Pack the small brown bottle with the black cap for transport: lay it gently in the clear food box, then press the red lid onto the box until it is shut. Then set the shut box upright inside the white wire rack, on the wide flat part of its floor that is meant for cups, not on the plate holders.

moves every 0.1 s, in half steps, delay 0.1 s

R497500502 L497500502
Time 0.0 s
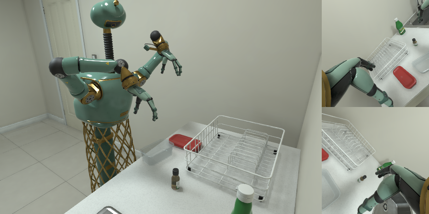C520 R480574425500600500581500442081t513490603i518589604m503590605e405529429 L508549501500600500419500558080t513510603i518411604m503411605e499528565

Rm500499500
Ri498500500m500484499
Ri496500500m500463488
Ri496500500m501452468
Ri497500500m502463463
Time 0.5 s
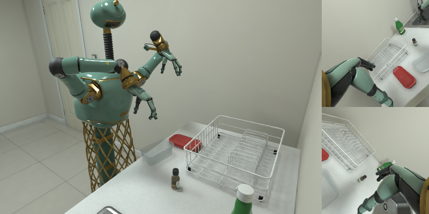C520 R480574425500600500581500442069t513490603i515589604m504554594e405529429 L508549501500600500419500558080t513510603i518411604m503411605e499528565

R498500501m502483472
hold
Rm500498494 L499500503
Rt500501500m500499495
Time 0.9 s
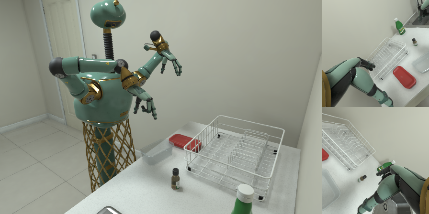C520 R480574425500600500581500442061t513490603i513589604m505537566e405529429 L508549501500600500419500558080t513510603i518411604m503411605e499528565

R502510496504502495500t500504501i500496501
R508526486511504488500t500513503i500487503
R516552469521508477500t500506501i500496501
R524578452532514468500t500501500 L497500499
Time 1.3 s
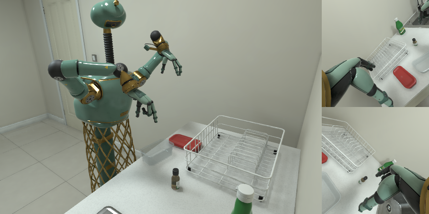C520 R483580421510599509579498439048t513498605i513580606m505536562e404533425 L508549501500600500419500558080t513510603i518411604m503411605e500528565

R529592444538518462500t500502500i500498500
R530596443540518458500t500518501i500480501m500500498
R530598446539516457500t500504500i500496500m500501500
R529598449540516458500t500501499i500500499m500500501e522586475
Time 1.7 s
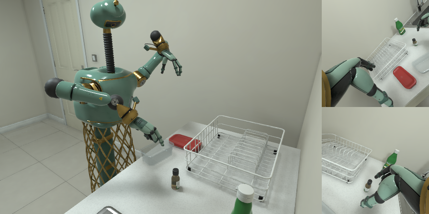C520 R491600409540585534570496428034t513507606i513570607m505536561e404549418 L508549500500600500419500558080t513510603i518411604m503411605e499528565

R526584455534516464500t500496499i500504499
R520562464525514472500t500500499
R518548472518512477500t500503500i500497500
R515546474518510479500t501518499i501482499m500500498
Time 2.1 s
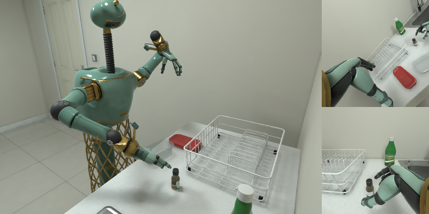C520 R497615401561565546562498422038t513504605i513574606m505536563e406570415 L508549501500600500419500558080t513510603i518411604m503411605e499528565

R514544477516510480500t500504500i500497500m500501500
R512542478516510480500t501515498i501486498m500500498
R508534483512508485500t499493500i499508500m500500501
R501518494506504494500
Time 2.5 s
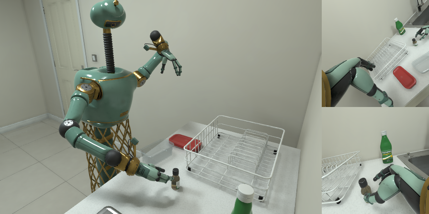C520 R500624396571551549557500418021t513516604i514563605m505536561e410588419 L508549501500600500419500558080t513510603i518411604m503411605e499528565

R499502503
hold
hold
hold
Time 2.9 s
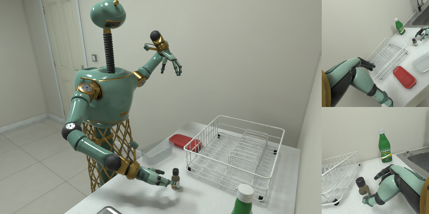C520 R500624396571550549557500418035t512507605i513572606m505536562e410588419 L508549501500600500419500558080t513510603i518411604m503411605e499528565

hold
R499496506
R498496508
hold
hold
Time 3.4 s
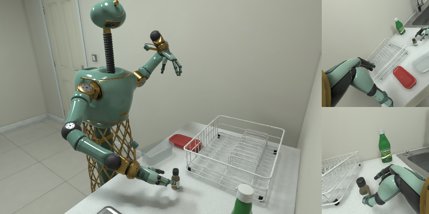C520 R500624396571550549557500418035t512507605i513572606m505536562e409588419 L508549501500600500419500558080t513510603i518411604m503411605e499528565

hold
R503504505
R507512507
R512520511
R518526514t500504500i500497500
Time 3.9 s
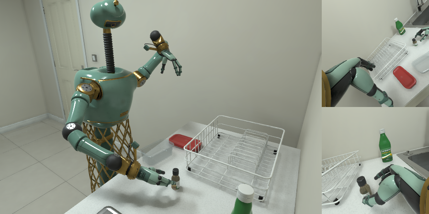C520 R501625396571550549557500418035t512507605i513572606m505536562e410589420 L508549501500600500419500558080t513510603i518411604m503411605e499528565

R522524517t500505500i500496500
R521518518
R515510517t500504500i500496500
R509504511t500505499i500495499m500500499
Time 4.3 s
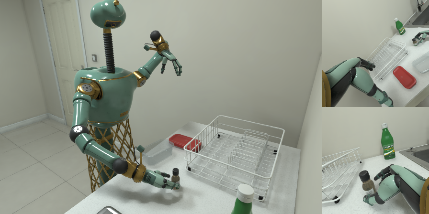C520 R507631399571550549557500418029t512511605i513568606m505536562e416593423 L508549501500600500419500558080t513510603i518411604m503411605e499528565

R501500506t500502500i500498500m500501500
Rt501506499i501493499m500500499
R498498504502500499500t500499500i500501500m500500501
Rt500503500i500497500
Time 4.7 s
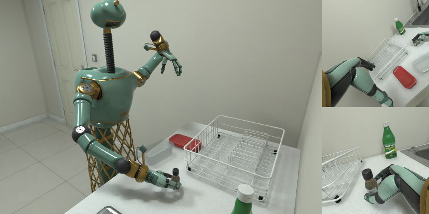C520 R507631400571550549557500418024t513514604i513564605m505537562e417593423 L508549501500600500419500558080t513510603i518411604m503411605e499528565

Rt500503500i500496500
Rt500509500i500496500
Rt500504500i500496500
Rt500499500i500498500
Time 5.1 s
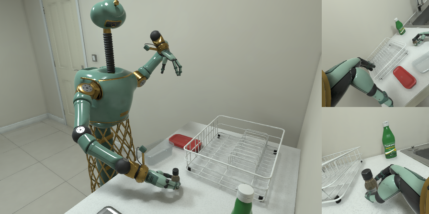C520 R507631400572550549557500418017t513519604i513560605m505536563e417593423 L508549501500600500419500558080t513510603i518411604m503411605e499528565

Rt500504499i500493499m500500499
Rt501513497i501486497m500500497
Rt502520494i502481494
Rm500500497
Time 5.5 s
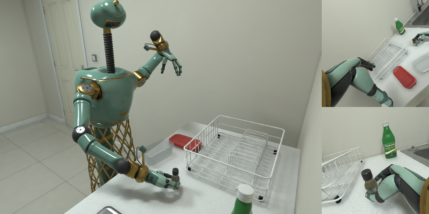C520 R507631400572550549557500418016t513519604i513558605m505536562e417593423 L508549501500600500419500558080t513510603i518411604m503411605e499528565

Rt502521494i503481494m500500497
hold
Rm500500497
hold
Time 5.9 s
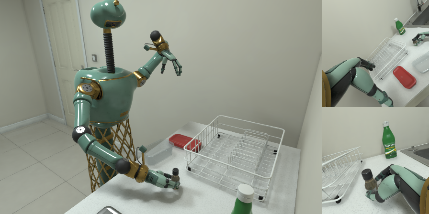C520 R507631400572550549557500418014t513520604i513558605m505537558e417593423 L508549501500600500419500558080t513510603i518411604m503411605e499528565

hold
Rm500500498
hold
R499494506497500502500e504502502
R497484514491496508500m500501498
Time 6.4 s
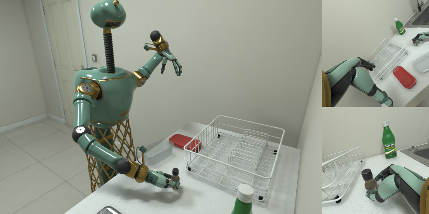C520 R507631400571550549557500418014t513520604i513558605m505537555e417593423 L508549501500600500419500558080t513510603i518411604m503411605e499528565

R495474522485490514500
R492466529479486520500
R492460536475484525500e507406474
R489456540473482529500
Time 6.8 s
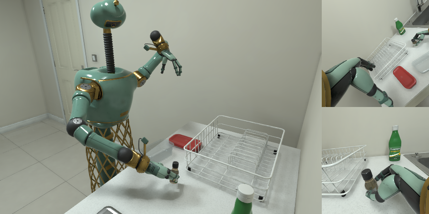C520 R506625405558567546565497424015t513520604i513558605m505538553e416578417 L508549501500600500419500558080t513510603i518411604m503411605e499528565

R487454543470480531500
R486454549467480535500
R486460556464478537500
R484468564462476538500
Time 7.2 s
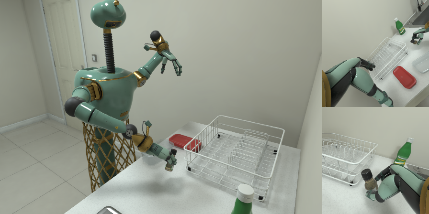C520 R503616414532588534577497436015t513520604i513558605m505538553e419558417 L508549501500600500419500558080t513510603i518411604m503411605e499528565

R482482573463476539500
R481494576462474541500
R480498577462474541500
R480500577462474541500
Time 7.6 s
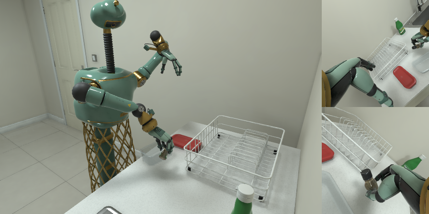C520 R499614427503599512586503449015t513520604i513558605m505538553e425549421 L508549501500600501419500558080t513510603i518411604m503411605e499528565

R480500577463474539500e568472552
R480502577463476539500e569478561
R479506572462476538500e571488569
R481508564466476536500
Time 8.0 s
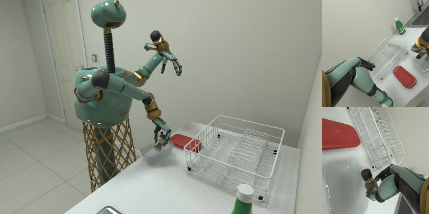C520 R494615444471593476591519464015t513520604i513558605m505538553e443541437 L508549501500600500419500558080t513510603i518411604m503411605e499528565

R487512543473482529500
R492514524483488518500
R494510509494494509500
hold
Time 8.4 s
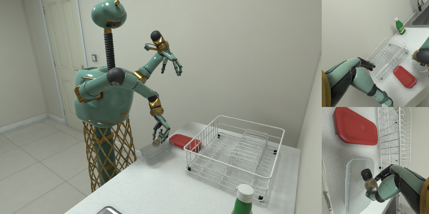C520 R492617450461583460591529470015t513520604i513558605m505538553e451542446 L508549502500600500419500558080t513510603i518411604m503411605e499528565

hold
R496500500500500500500
hold
R498500501
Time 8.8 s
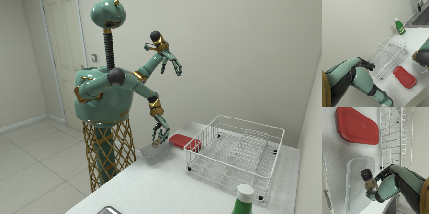C520 R491617450460583460591529470015t513520604i513558605m505538553e451542446 L508549501500600500419500558080t513510603i518411604m503411605e499528565

R497510499
R496522498
R496538498
R496550498
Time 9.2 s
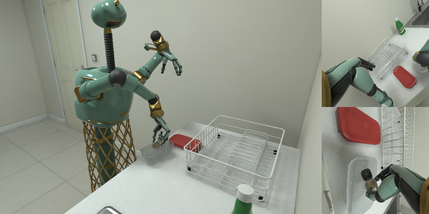C520 R492620450460583460591529470015t513520604i513558605m505538553e452543446 L508549501500600500419500558080t513510603i518411604m503411605e499528565

R494554499
R496552500e514542500
R496540500
R497526499
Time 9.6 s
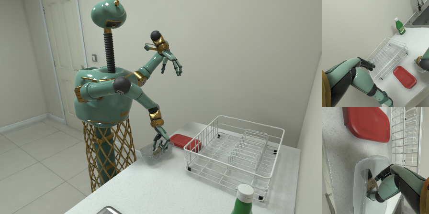C520 R491633450460582460591529470015t513520604i513558605m505538553e455552447 L508549501500600500419500558080t513510603i518411604m503411605e499528565

R497516499
R496510500
hold
hold
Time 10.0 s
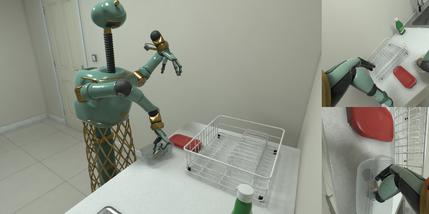C520 R492635450460583460591529470015t512521604i513558605m505538553e456554447 L508549501500600500419500558080t513510603i518411604m503411605e499528565

hold
Rt501510498i501490498
R496506498t500501500i500500501
R496504498t500499500i500502500
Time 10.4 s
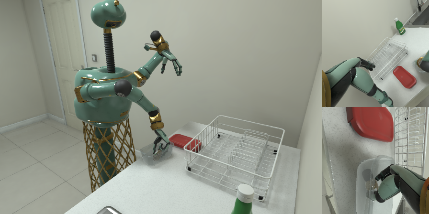C520 R492635450460583460591529470016t511519604i512558605m505538553e456554447 L508549501500600500419500558080t513510603i518411604m503411605e499528565

Rt500498500i500503500
R496500498t501497500i501504500
R496496500i500504500
R496490500i500504500
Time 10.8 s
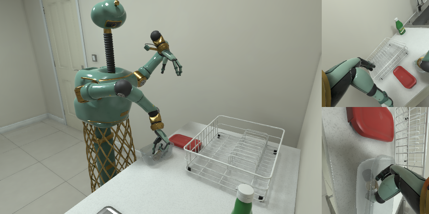C520 R492635450460583460591529470021t512516604i513561605m505538553e456554447 L508549501500600500419500558080t513510603i518411604m503411605e499528565

R497482499t500498500i500503500
R496466500t500499500i500501500m500499503
R496452500m500499504
R494436499m500500505
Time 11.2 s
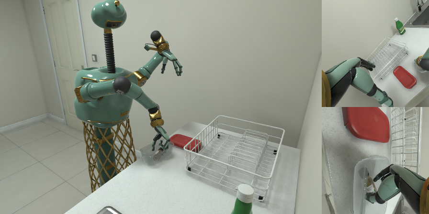C520 R492628450460583460591529470023t512515604i513564605m505537555e454548447 L508549501500600500419500558080t513510603i518411604m503411605e499528565

R494426499t501500500m500500505e478462491
R497438499m500500505
R497460499
R497480499
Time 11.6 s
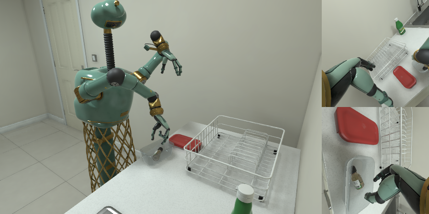C520 R491615450460583460591529470023t513515604i513564605m505537561e450541446 L508549501500600500419500558080t513510603i518411604m503411605e499528565

Rm500500501
R497500499
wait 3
R494500499
R492502495
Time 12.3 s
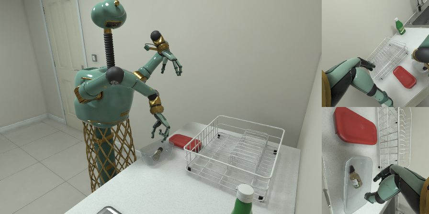C520 R492614450460583460591529470023t513515604i513564605m505537562e449540446 L508549501500600500419500558080t513510603i518411604m503411605e499528565

hold
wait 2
Lt500501500i500498500
Lt500506498i500493497m500496498
Lt499513493i500490494m500489494
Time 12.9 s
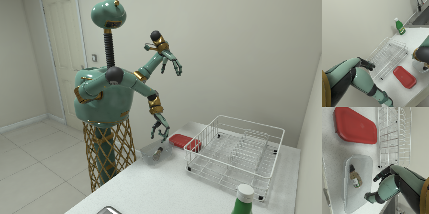C520 R491614449460583460591529470023t513515604i513564605m505537562e449540445 L508549501500600500419500558080t513511603i518411604m503410605e499528565

Lt500517489i500483489m500484490
Lt500516488i500484488m500484488
Lm500489491
Li500493493m500493494
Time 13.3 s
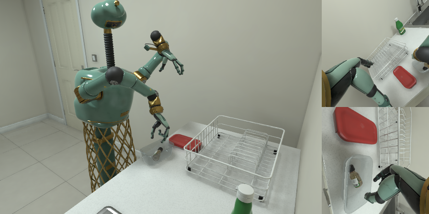C520 R491614449460583460591529470023t513515604i513564605m505537562e449540445 L508549501500600500419500558080t512527594i518396597m503396596e499528565

Li500497496
hold
R491494496502500499500 L498508497500496500500t500500499
R480480491503500498500 L500522493499488498500
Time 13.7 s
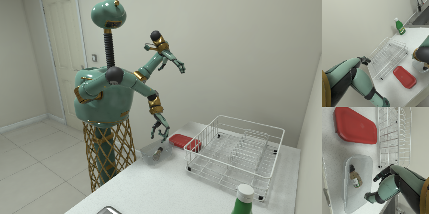C520 R491614449460583460591529470023t513515604i513564605m505537562e449540445 L508549501500600500419500558080t512531590i518390590m503389591e499528565

R462466477506500494500 L505544485501474497500t500499500i500500501m500501501
R438456461510498489500 L511566476501460497500
R419456449511498488500e398472432 L514582470501452497500t500498502i500501501
R407464443514500489500e380490429 L516588469501448497500t500500501
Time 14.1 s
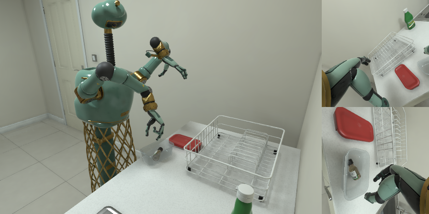C520 R481606443466587465593525473023t513515604i513564605m505537562e432532434 L511561497501600501407501537080t513530589i518390590m503390591e501527558

R403470440514500489500e363506440 L517590471501446497500t500500501i500501501m500501501
R404472442512500490500e349528451 L518590472500446496500i500501500
R407472445512500490500e344556466 L519586474500448496500t500499501i500503502
R412474449512500490500e348588480 L518582477501450497500i500501500
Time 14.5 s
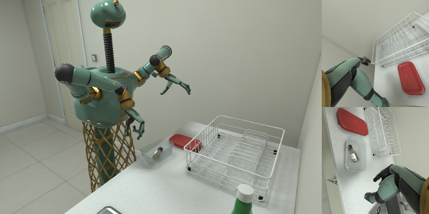C520 R461600430476594475595518476023t513515604i513564605m505537562e397539423 L515581490503600503400503497080t513530591i518392591m503391592e503528541

R415474452511500491500e371622494 L519582478498452497500i500501500
R416476453511498491500 L521582477498452497500t500496503i500503502m500502501
R424480458512498493500e445642518 L521582477500452496500t500499500i500499500m500501500
R439486467508500495500e472588523 L520586476500450496500t500495503i500503502m500502501
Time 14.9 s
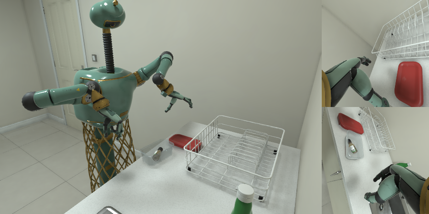C520 R445595421485597483597511479023t513515604i513564605m505537562e377563423 L519597485504600504406505465080t513529592i518393592m503391592e504535527

R456490478504500500500e483540518 L522588475498448497500t500501499i500499499m500499500
R479494492501500502500 L523588476498448497500t500497502i500503502m500501501
R493498500 L519580478499452498500t500492505i500506504m500504502
L514560484499464498500t500486508i500510506m500506503
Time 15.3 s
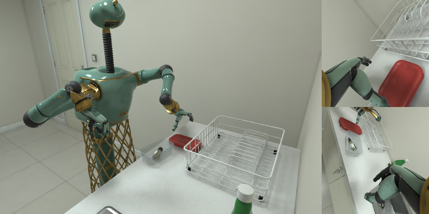C520 R436593415489599487598509480023t513515604i513564605m505537562e373576427 L524617479505600507427508432080t513526593i518394593m503392593e502552511

L506538491498478497500t500504498i500497499m500500501
L502516499497490499500t500508495m500497499
Li500493496m500497499
R499498506
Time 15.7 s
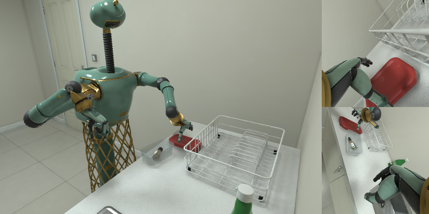C520 R436593415488598487597509480023t513515604i513564605m505537562e373576427 L526626476504600507442508419080t513525594i518395594m503394594e498564504

L499500506499500498500
hold
hold
hold
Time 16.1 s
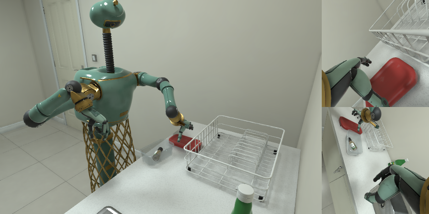C520 R436593415488598487597510480023t513515604i513564605m505537562e373576427 L526626476505600507442508419080t513528592i518394593m503393594e497564504

hold
R499498506 L498498508
R501498509 L496498512
hold
hold
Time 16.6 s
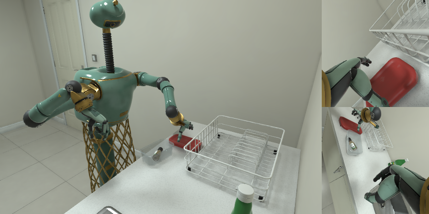C520 R436592416488598487597509480023t513515604i513564605m505537562e373576426 L526626476504600507442508419080t513528592i518394593m503393594e498563505

hold
hold
L499506506
L497516507i500501500
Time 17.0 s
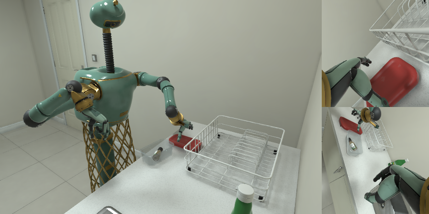C520 R436592416488598487597509480023t513515604i513564605m505537562e373576426 L526626476504600507442508419080t513528592i518394593m503393594e498564505

L498528508t500500501
L498538508t500497503i500504503m500504503
L497536507t500498501i500501501m500501500
L497530507t500495503i500504503m500502501
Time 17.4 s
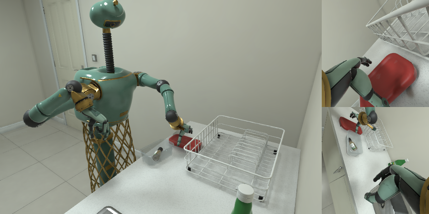C520 R436592416488598487597509480023t513515604i513564605m505537562e373576426 L526634477504600507442508419080t513526594i518396595m503395596e497569504

L499520506t500498501i500501500
L499512506t500498501i500503501m500502501
Lt500501500i500501501m500502503
Lt500499500m500500501
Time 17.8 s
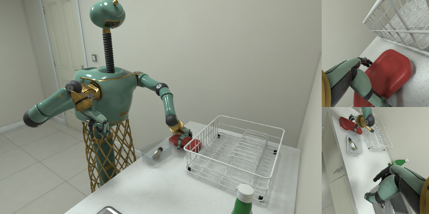C520 R436592416488598487597509480023t513515604i513564605m505537562e373576426 L526637477504600507442508419080t513524595i518399596m503397596e496571504

Lt500495503i500503502m500502500
Lt500497502i500505503m500507504
Lt500492505i500511507m500512507
Lt500493504i500508506m500510507
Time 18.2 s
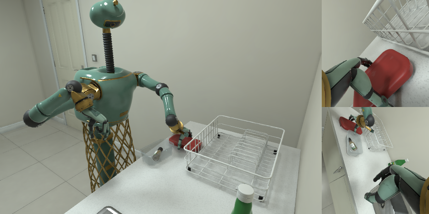C520 R436592416488598487597509480023t513515604i513564605m505537562e373576426 L526637477504600507442508419080t513520598i518402599m503402600e496571504

Lt500497502i500497498m500511505
Lt500502498i500505501m500499499
Lt500497500i500510503m500500498
Lt500490503i500514504m500501499
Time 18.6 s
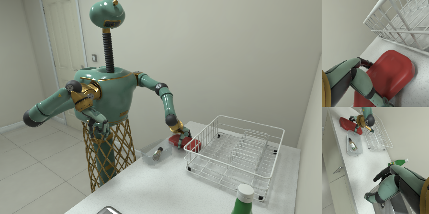C520 R436592416488598487597509480023t513515604i513564605m505537562e373576426 L526637477505600507442509419080t513520598i517404601m503406602e496571504

Lt500493503i500507502
Lt500499500i500503500m500500501
Lt500499500m500499500
Lt500497501i500507503m500503501
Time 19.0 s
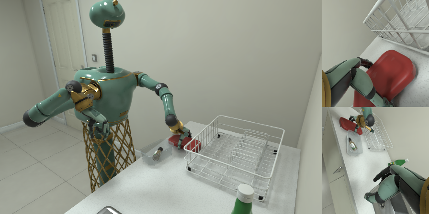C520 R436593416488598487597510480023t513515604i513564605m505537562e373576426 L526637477505600507442509419080t513517599i518406601m503407603e496571504

Lt500494503
Lt500493503i500508503m500504501
Lt500491503i500510504m500504502
Lt500490503i499511504
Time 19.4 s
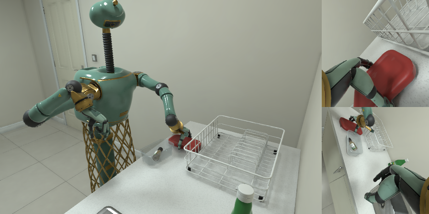C520 R436592416488598487597509480023t513515604i513564605m505537562e373576426 L526637477505600507442508419080t513514601i518405602m503408604e496571504

L499500506t500490503i499512505m500505502
L499498506t499490503i499515505m500507501
L497492507500504500500
L495482503500512500500
L490464499500528500500t500488503
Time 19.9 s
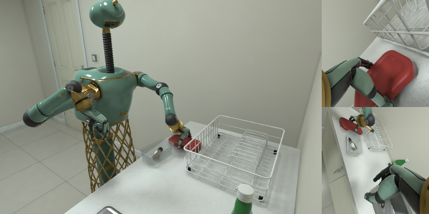C520 R436592416488598487597510480023t513515604i513564605m505537562e373576426 L526636477505600507441509420080t513515601i518406602m503409604e497570504

L483450496500542500500
L481442496500550500500
L481440493500554500500
L479446489501556502500
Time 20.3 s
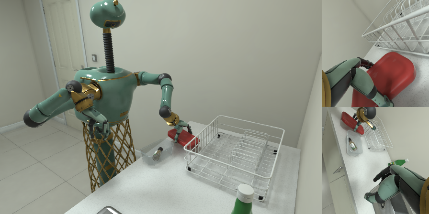C520 R436592416488598487597509480023t513515604i513564605m505537562e373576427 L523624475507600505417509445080t513514601i518406602m503408604e501553509

L474456485501554502500
L466472479500554500500t498489502
L457486473500556500500
R499500503 L451496467500556500500
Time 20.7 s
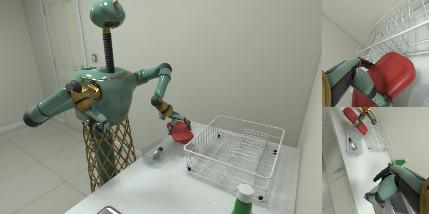C520 R436592416488598487597510480023t513515604i513564605m505537562e373576426 L516616470509600502402509484080t513514601i518406602m503408604e500545512

L450498465498554501500
L448500466499554503500
L448500466500554500500
L450500465500554500500
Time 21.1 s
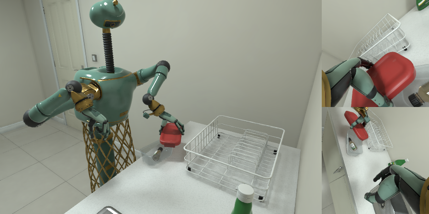C520 R436592416488598487597510480023t513515604i513564605m505537562e373576426 L505616461508600498404508526080t513513601i518406602m503408604e498543511

L451500467498556501500t498490502m501507501
L451500467498554501500e502508499
L453500470498550501500
L466500479498538501500
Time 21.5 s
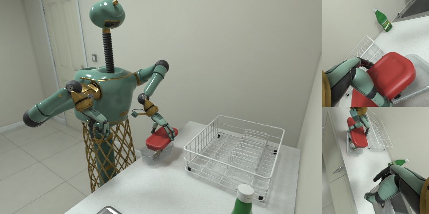C520 R436593416488598487597510480023t513515604i513564605m505537562e373576426 L494616453507600495423509563080t512514601i518406602m503408604e497543511

L481498488500522500500
L491500496501510502500
hold
L500500504498500501500
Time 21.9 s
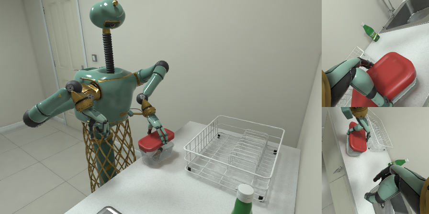C520 R436592416488598487597509480023t513515604i513564605m505537562e373576426 L490616450506600494434508574080t512514601i518406602m503408604e497543511

hold
Lt500491502m501508501
hold
hold
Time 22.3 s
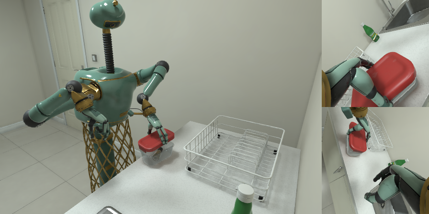C520 R436592416488598487597510480023t513515604i513564605m505537562e373576426 L490616450505600494434508574080t512514601i518406602m504408604e497543511

L499500503
L501500502
hold
hold
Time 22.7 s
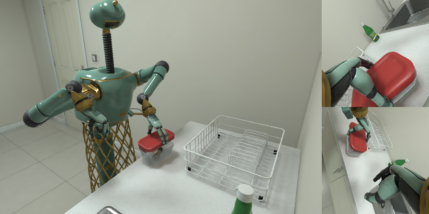C520 R436592416488598487597509480023t513515604i513564605m505537562e373576426 L490616450505600494434508574080t513514601i518406602m504408604e497544511

hold
L495504503495498492500
L490510504490496485500
L489516505490498485500
L489520505490498488500
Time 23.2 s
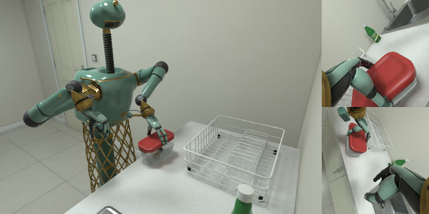C520 R436592416488598487597510480023t513515604i513564605m505537562e373576426 L489617450513599489433516573080t513514601i518406602m504408604e495545507

L493522504
L500520504499500498500
L508512505
L511504503
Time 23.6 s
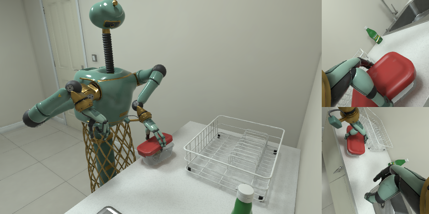C520 R436592416488598487597509480023t513515604i513564605m505537562e373576426 L489622450517598486434522572080t513514601i518406602m504408604e494548505

L513502501
L512502504499500503500
L509504504500500507500
L505508504499500513500
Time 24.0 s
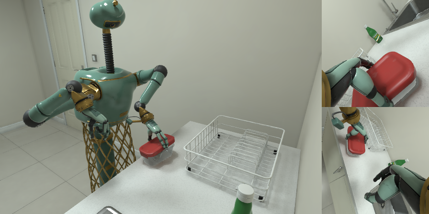C520 R436592416488598487597509480023t513515604i513564605m505537562e373576426 L491622450515598486433521572080t513514601i518406602m504408604e496548507

L504512502499500517500
L502512503501502516500
L502508503500500512500
L499504503500500507500
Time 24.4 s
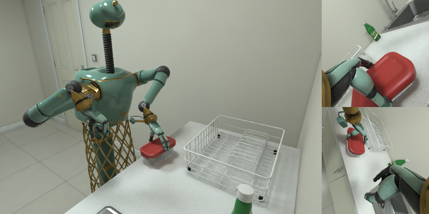C520 R436592416488598487597510480023t513515604i513564605m505537562e373576426 L492625449504599486432513572080t513514601i518406602m504408604e499550509

L499502503
Lt499492502i499513504m500509502
hold
hold
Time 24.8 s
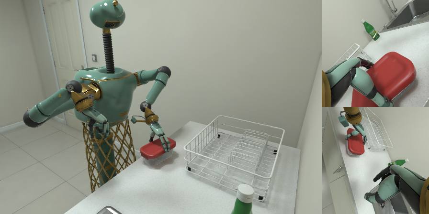C520 R436592416488598487597509480023t513515604i513564605m505537562e373576426 L492625449502599486432511572080t513514601i518406602m504409604e500550509

hold
hold
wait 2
L498502504
L498506504
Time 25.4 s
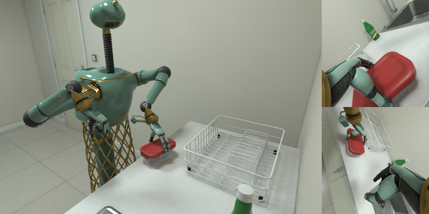C520 R436592416488598487597510480023t513515604i513564605m505537562e373576426 L492626449502599486432511572080t513514601i518407602m503409605e500550509

L500508504
L500510504
L499514503
L499518503
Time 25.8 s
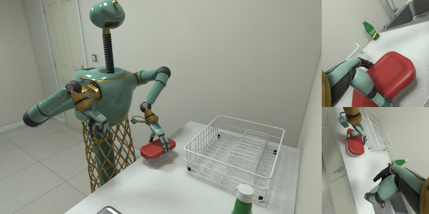C520 R436592416488598487597509480023t513515604i513564605m505537562e373576426 L492626449502599486432511572080t513514601i518406602m503409605e500551509

L499520503
L501502502t500488503i500515505m500506501
hold
hold
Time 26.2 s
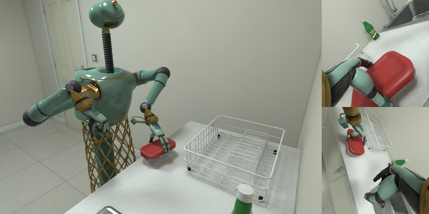C520 R436592416488598487597509480023t513515604i513564605m505537562e373576426 L492626450502599486432511572080t513514601i518405602m503408604e500551509

hold
hold
hold
L498502504t498489503i499514505
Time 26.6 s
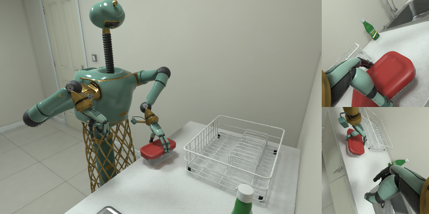C520 R436592416488598487597509480023t513515604i513564605m505537562e373576426 L492626449502599486432511572080t514514601i518405602m503408604e500551509

Lt500495502i499507503m500503501
L498500504t500501500i500501500m500499500
Lt500501499i500499499m500498499
L499498506t500502498i500498498m500497498
Lt500503498i500497498m500496497
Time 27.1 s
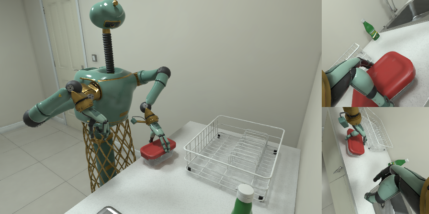C520 R436592416488598487597510480023t513515604i513564605m505537562e373576426 L492626449502599486432511572080t513516600i518403601m503406604e500551509

L498498504t502508496i500489492m500492494
L498500504503500501500t499508496i500492493
L498502504507500500500t498504497i500494494
L498508504512500500500t498500499i500501499
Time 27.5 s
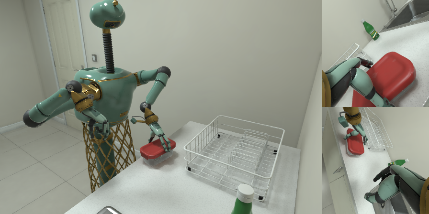C520 R436592416488598487597509480023t513515604i513564605m505537562e373576426 L492626449502599488432510572080t514523597i518397597m503399598e499550509

L496512505514502500500t500499500
L496510505512502500500
L498504504507500500500i500501501
L499502506
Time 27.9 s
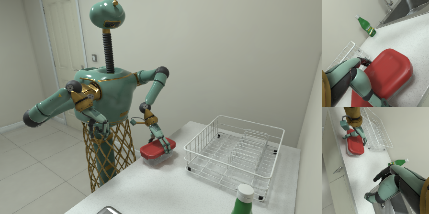C520 R436592416488598487597509480023t513515604i513564605m505537562e373576426 L491628450502600497432503573080t513523596i518398596m503398598e497550507

hold
hold
Lt500498502i500502501m500505503
Lt500490506m500513507
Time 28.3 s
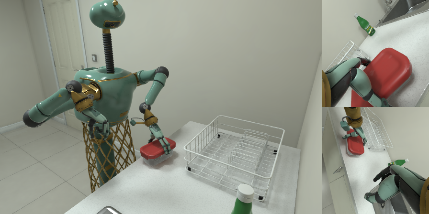C520 R436592416488598487597510480023t513515604i513564605m505537562e373576426 L491628450502600498432503573080t513523596i518398596m503398598e497550507

L499500503t500489507
Lt500495503m500512505
Lt500500499i500504502m500500499
Lt500495501i499508504m500502499
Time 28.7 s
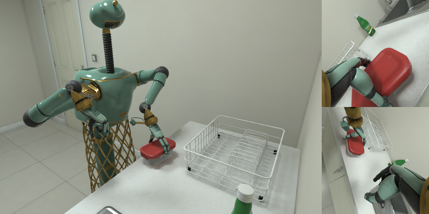C520 R436592416488598487597509480023t513515604i513564605m505537562e373576426 L491628450502600498432503573080t513519600i518398597m503405603e497550507

Lt500488503i499510504m500504499
Lt500487504
Lt500487504i500509504m500506502
hold
Lt500491503
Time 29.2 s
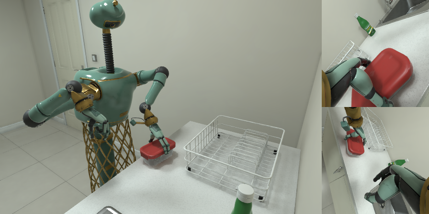C520 R436592416488598487597509480023t513515604i513564605m505537562e373576426 L491628450502600498432503573080t513513601i518402599m503406603e497550507

Lm500506501
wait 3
L499500506
L499496506
L500490504
L510476505
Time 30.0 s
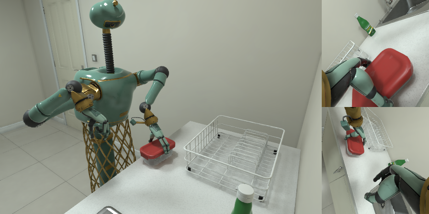C520 R436593416488598487597510480023t513515604i513564605m505537562e373576426 L491627450501600498432502573080t513513601i518403599m503406603e497549507

L521458508499498498500
L539434513498496497500
L555414515497494495500
L562404516497492495500t498492502m501506501
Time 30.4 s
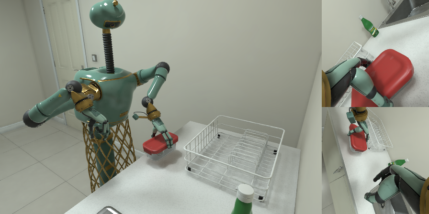C520 R436593416488598487597509480023t513515604i513564605m505537562e373576426 L498616451503600497431504572080t513513601i518404599m503406603e499540515

L562404516498494497500
L567416517498494497500
L577432518497492495500
L591458521497492495500
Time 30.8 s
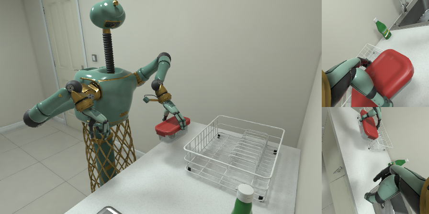C520 R436592416488598487597509480023t513515604i513564605m505537562e373576426 L513596454506600495427508568080t512513601i518404599m503406603e501533526

L604480522497494495500
L609494524497494495500
L610500525497492495500
L611500527497492495500
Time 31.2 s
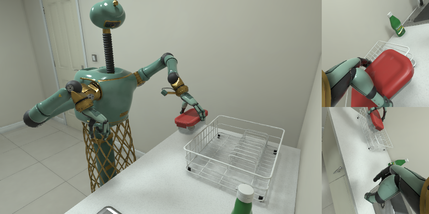C520 R436592416488598487597509480023t513515604i513564605m505537562e373576426 L533592458508599493425511565080t512513601i518404599m503406603e506536531

L610500525496494493500
L602502523496494493500
L592508518497494495500
L566526508
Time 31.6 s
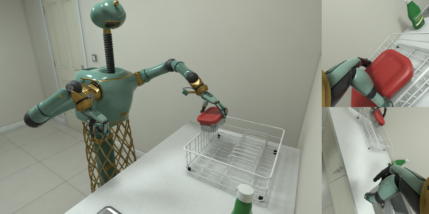C520 R436592416488598487597509480023t513515604i513564605m505537562e373576426 L558593462511599491422514561080t512513601i518404599m503406603e511545531

L540544496t500493502i500506502m500507501
L519544493
L507532496
L498516501
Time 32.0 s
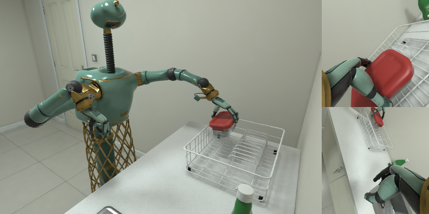C520 R436593416488598487597509480023t513515604i513564605m505537562e373577427 L570601462512599491421515559080t512513601i518404599m503406603e511557523

hold
L494500506499498498500
L494500506
hold
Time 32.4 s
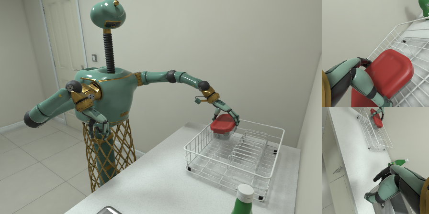C520 R436592416488598487597509480023t513515604i513564605m505537562e373577427 L570602461513599491421516559080t513513601i518404599m503406603e511558523

hold
hold
hold
hold
L493508507499500503500
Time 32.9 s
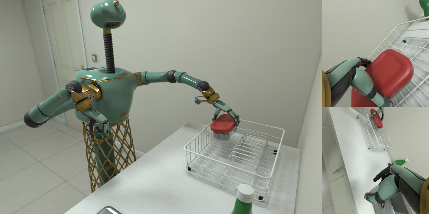C520 R436593416488598487597510480023t513515604i513564605m505537562e373577426 L570602461513599491421516559080t513513601i518404599m503406603e511558523

L491520508496498505500
L492536510494496506500
L494548509496496505500
L494554509
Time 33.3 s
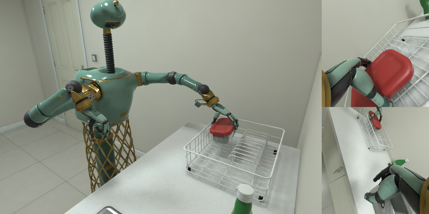C520 R436592416488598487597509480023t513515604i513564605m505537562e373576426 L570610461509599488419514556080t513513601i518404599m503406603e512562523

L493554507
L494540506500500500500
L494526506
L494516509
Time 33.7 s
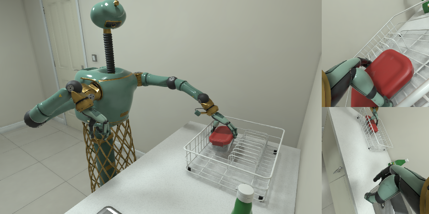C520 R436593416488598487597510480023t513515604i513564605m505537562e373577427 L570620461509599488418514556080t513513601i518404599m503406603e511568522

L493508507
L493502507t500494502i499505502m500508502
hold
hold
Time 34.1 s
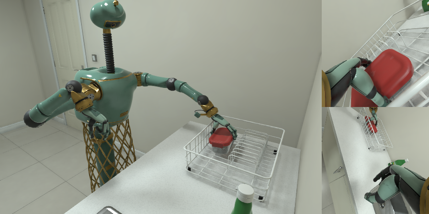C520 R436592416488598487597509480023t513515604i513564605m505537562e373576426 L569621462509599488419514556080t513513601i518404599m503406603e511569521

hold
L494498506
hold
hold
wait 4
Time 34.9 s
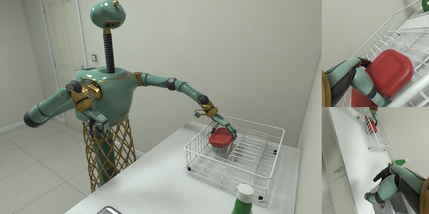C520 R436592416488598487597509480023t513515604i513564605m505537562e373576426 L569621461509599488419514556080t513514601i518404599m503407603e511568521

hold
L495502508t499495502i500504502m501505501
L495504508498500501500t500499500i500501500m500502500
L495504508t500501499i500499499m500499499
L497506507
L497506507500500500500t499501499i500499499m500499499
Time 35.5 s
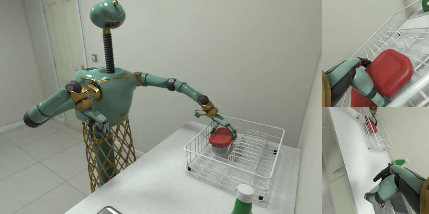C520 R436592416488598487597509480023t513515604i513564605m505537562e373576426 L570621462508599488419514556080t514515600i518402598m503405602e511570521

L494506506t499501500
L494506506t502505498i500496497m500496497
Lt499505497m500496497
Lt500504497i499497498
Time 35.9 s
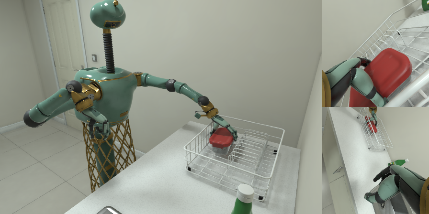C520 R436593416488598487597510480023t513515604i513564605m505537562e373576426 L570622462508599488418513556080t514519599i518399596m503402600e510570520

L494498506t498501498
L494490506t500499500i500502501
L493482507t500499501i500505504m500501501
L493470507t500501500i500504503m500498499
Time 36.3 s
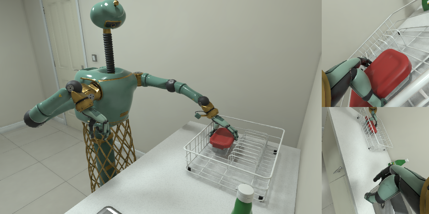C520 R436592416488598487597509480023t513515604i513564605m505537562e373576426 L570621461508599488418513556080t513520597i518398595m503400599e511569521

L494456506t500502499i500501502
L495438508i500499500
L494422509t500502499
L484416512
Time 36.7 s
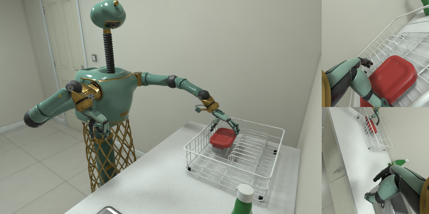C520 R436592416488598487597510480023t513515604i513564605m505537562e373576426 L570610462508599488418514556080t513522596i518400597m503398598e512561524

L475416520
L459424535i500499499
L446434546
L451452542
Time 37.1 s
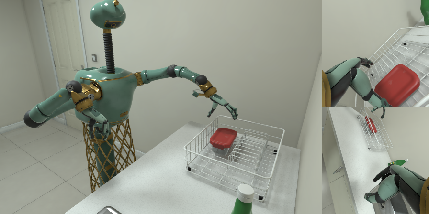C520 R436593416488598487597510480023t513515604i513564605m505537562e373576426 L565594465509599488419514556080t513523596i518399597m503398598e513549532

L464472530
L482488516
hold
hold
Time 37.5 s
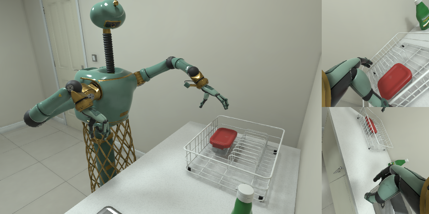C520 R436592416488598487597509480023t513515604i513564605m505537562e373576426 L557587471509599488419514556080t513523596i518399596m503398598e512542541

hold
hold
hold
hold
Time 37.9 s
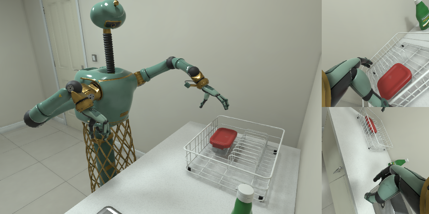C520 R436593416488598487597510480023t513515604i513564605m505537562e373576426 L558587471508599488418514556080t513523596i518399596m503398598e512542541

hold
hold
hold
hold
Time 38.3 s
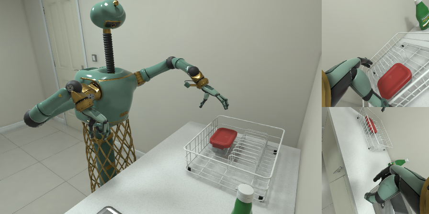C520 R436592416488598487597509480023t513515604i513564605m505537562e373576426 L558587471508599488418514556080t513523596i518399596m503398598e512542541

L498500504
hold
hold
hold
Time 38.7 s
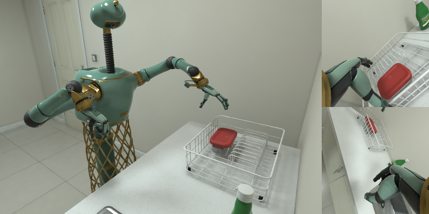C520 R436592416488598487597510480023t513515604i513564605m505537562e373576426 L558587471508599488418514556080t513523596i518399596m503398598e512542541

hold
hold
hold
hold
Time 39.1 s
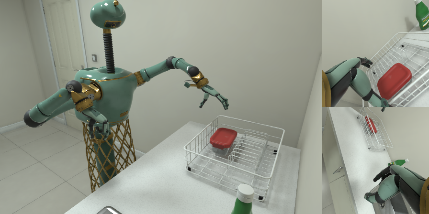C520 R436592416488598487597509480023t513515604i513564605m505537562e373576426 L558587471508599488418514556080t513523596i518399596m503398598e512542541

done
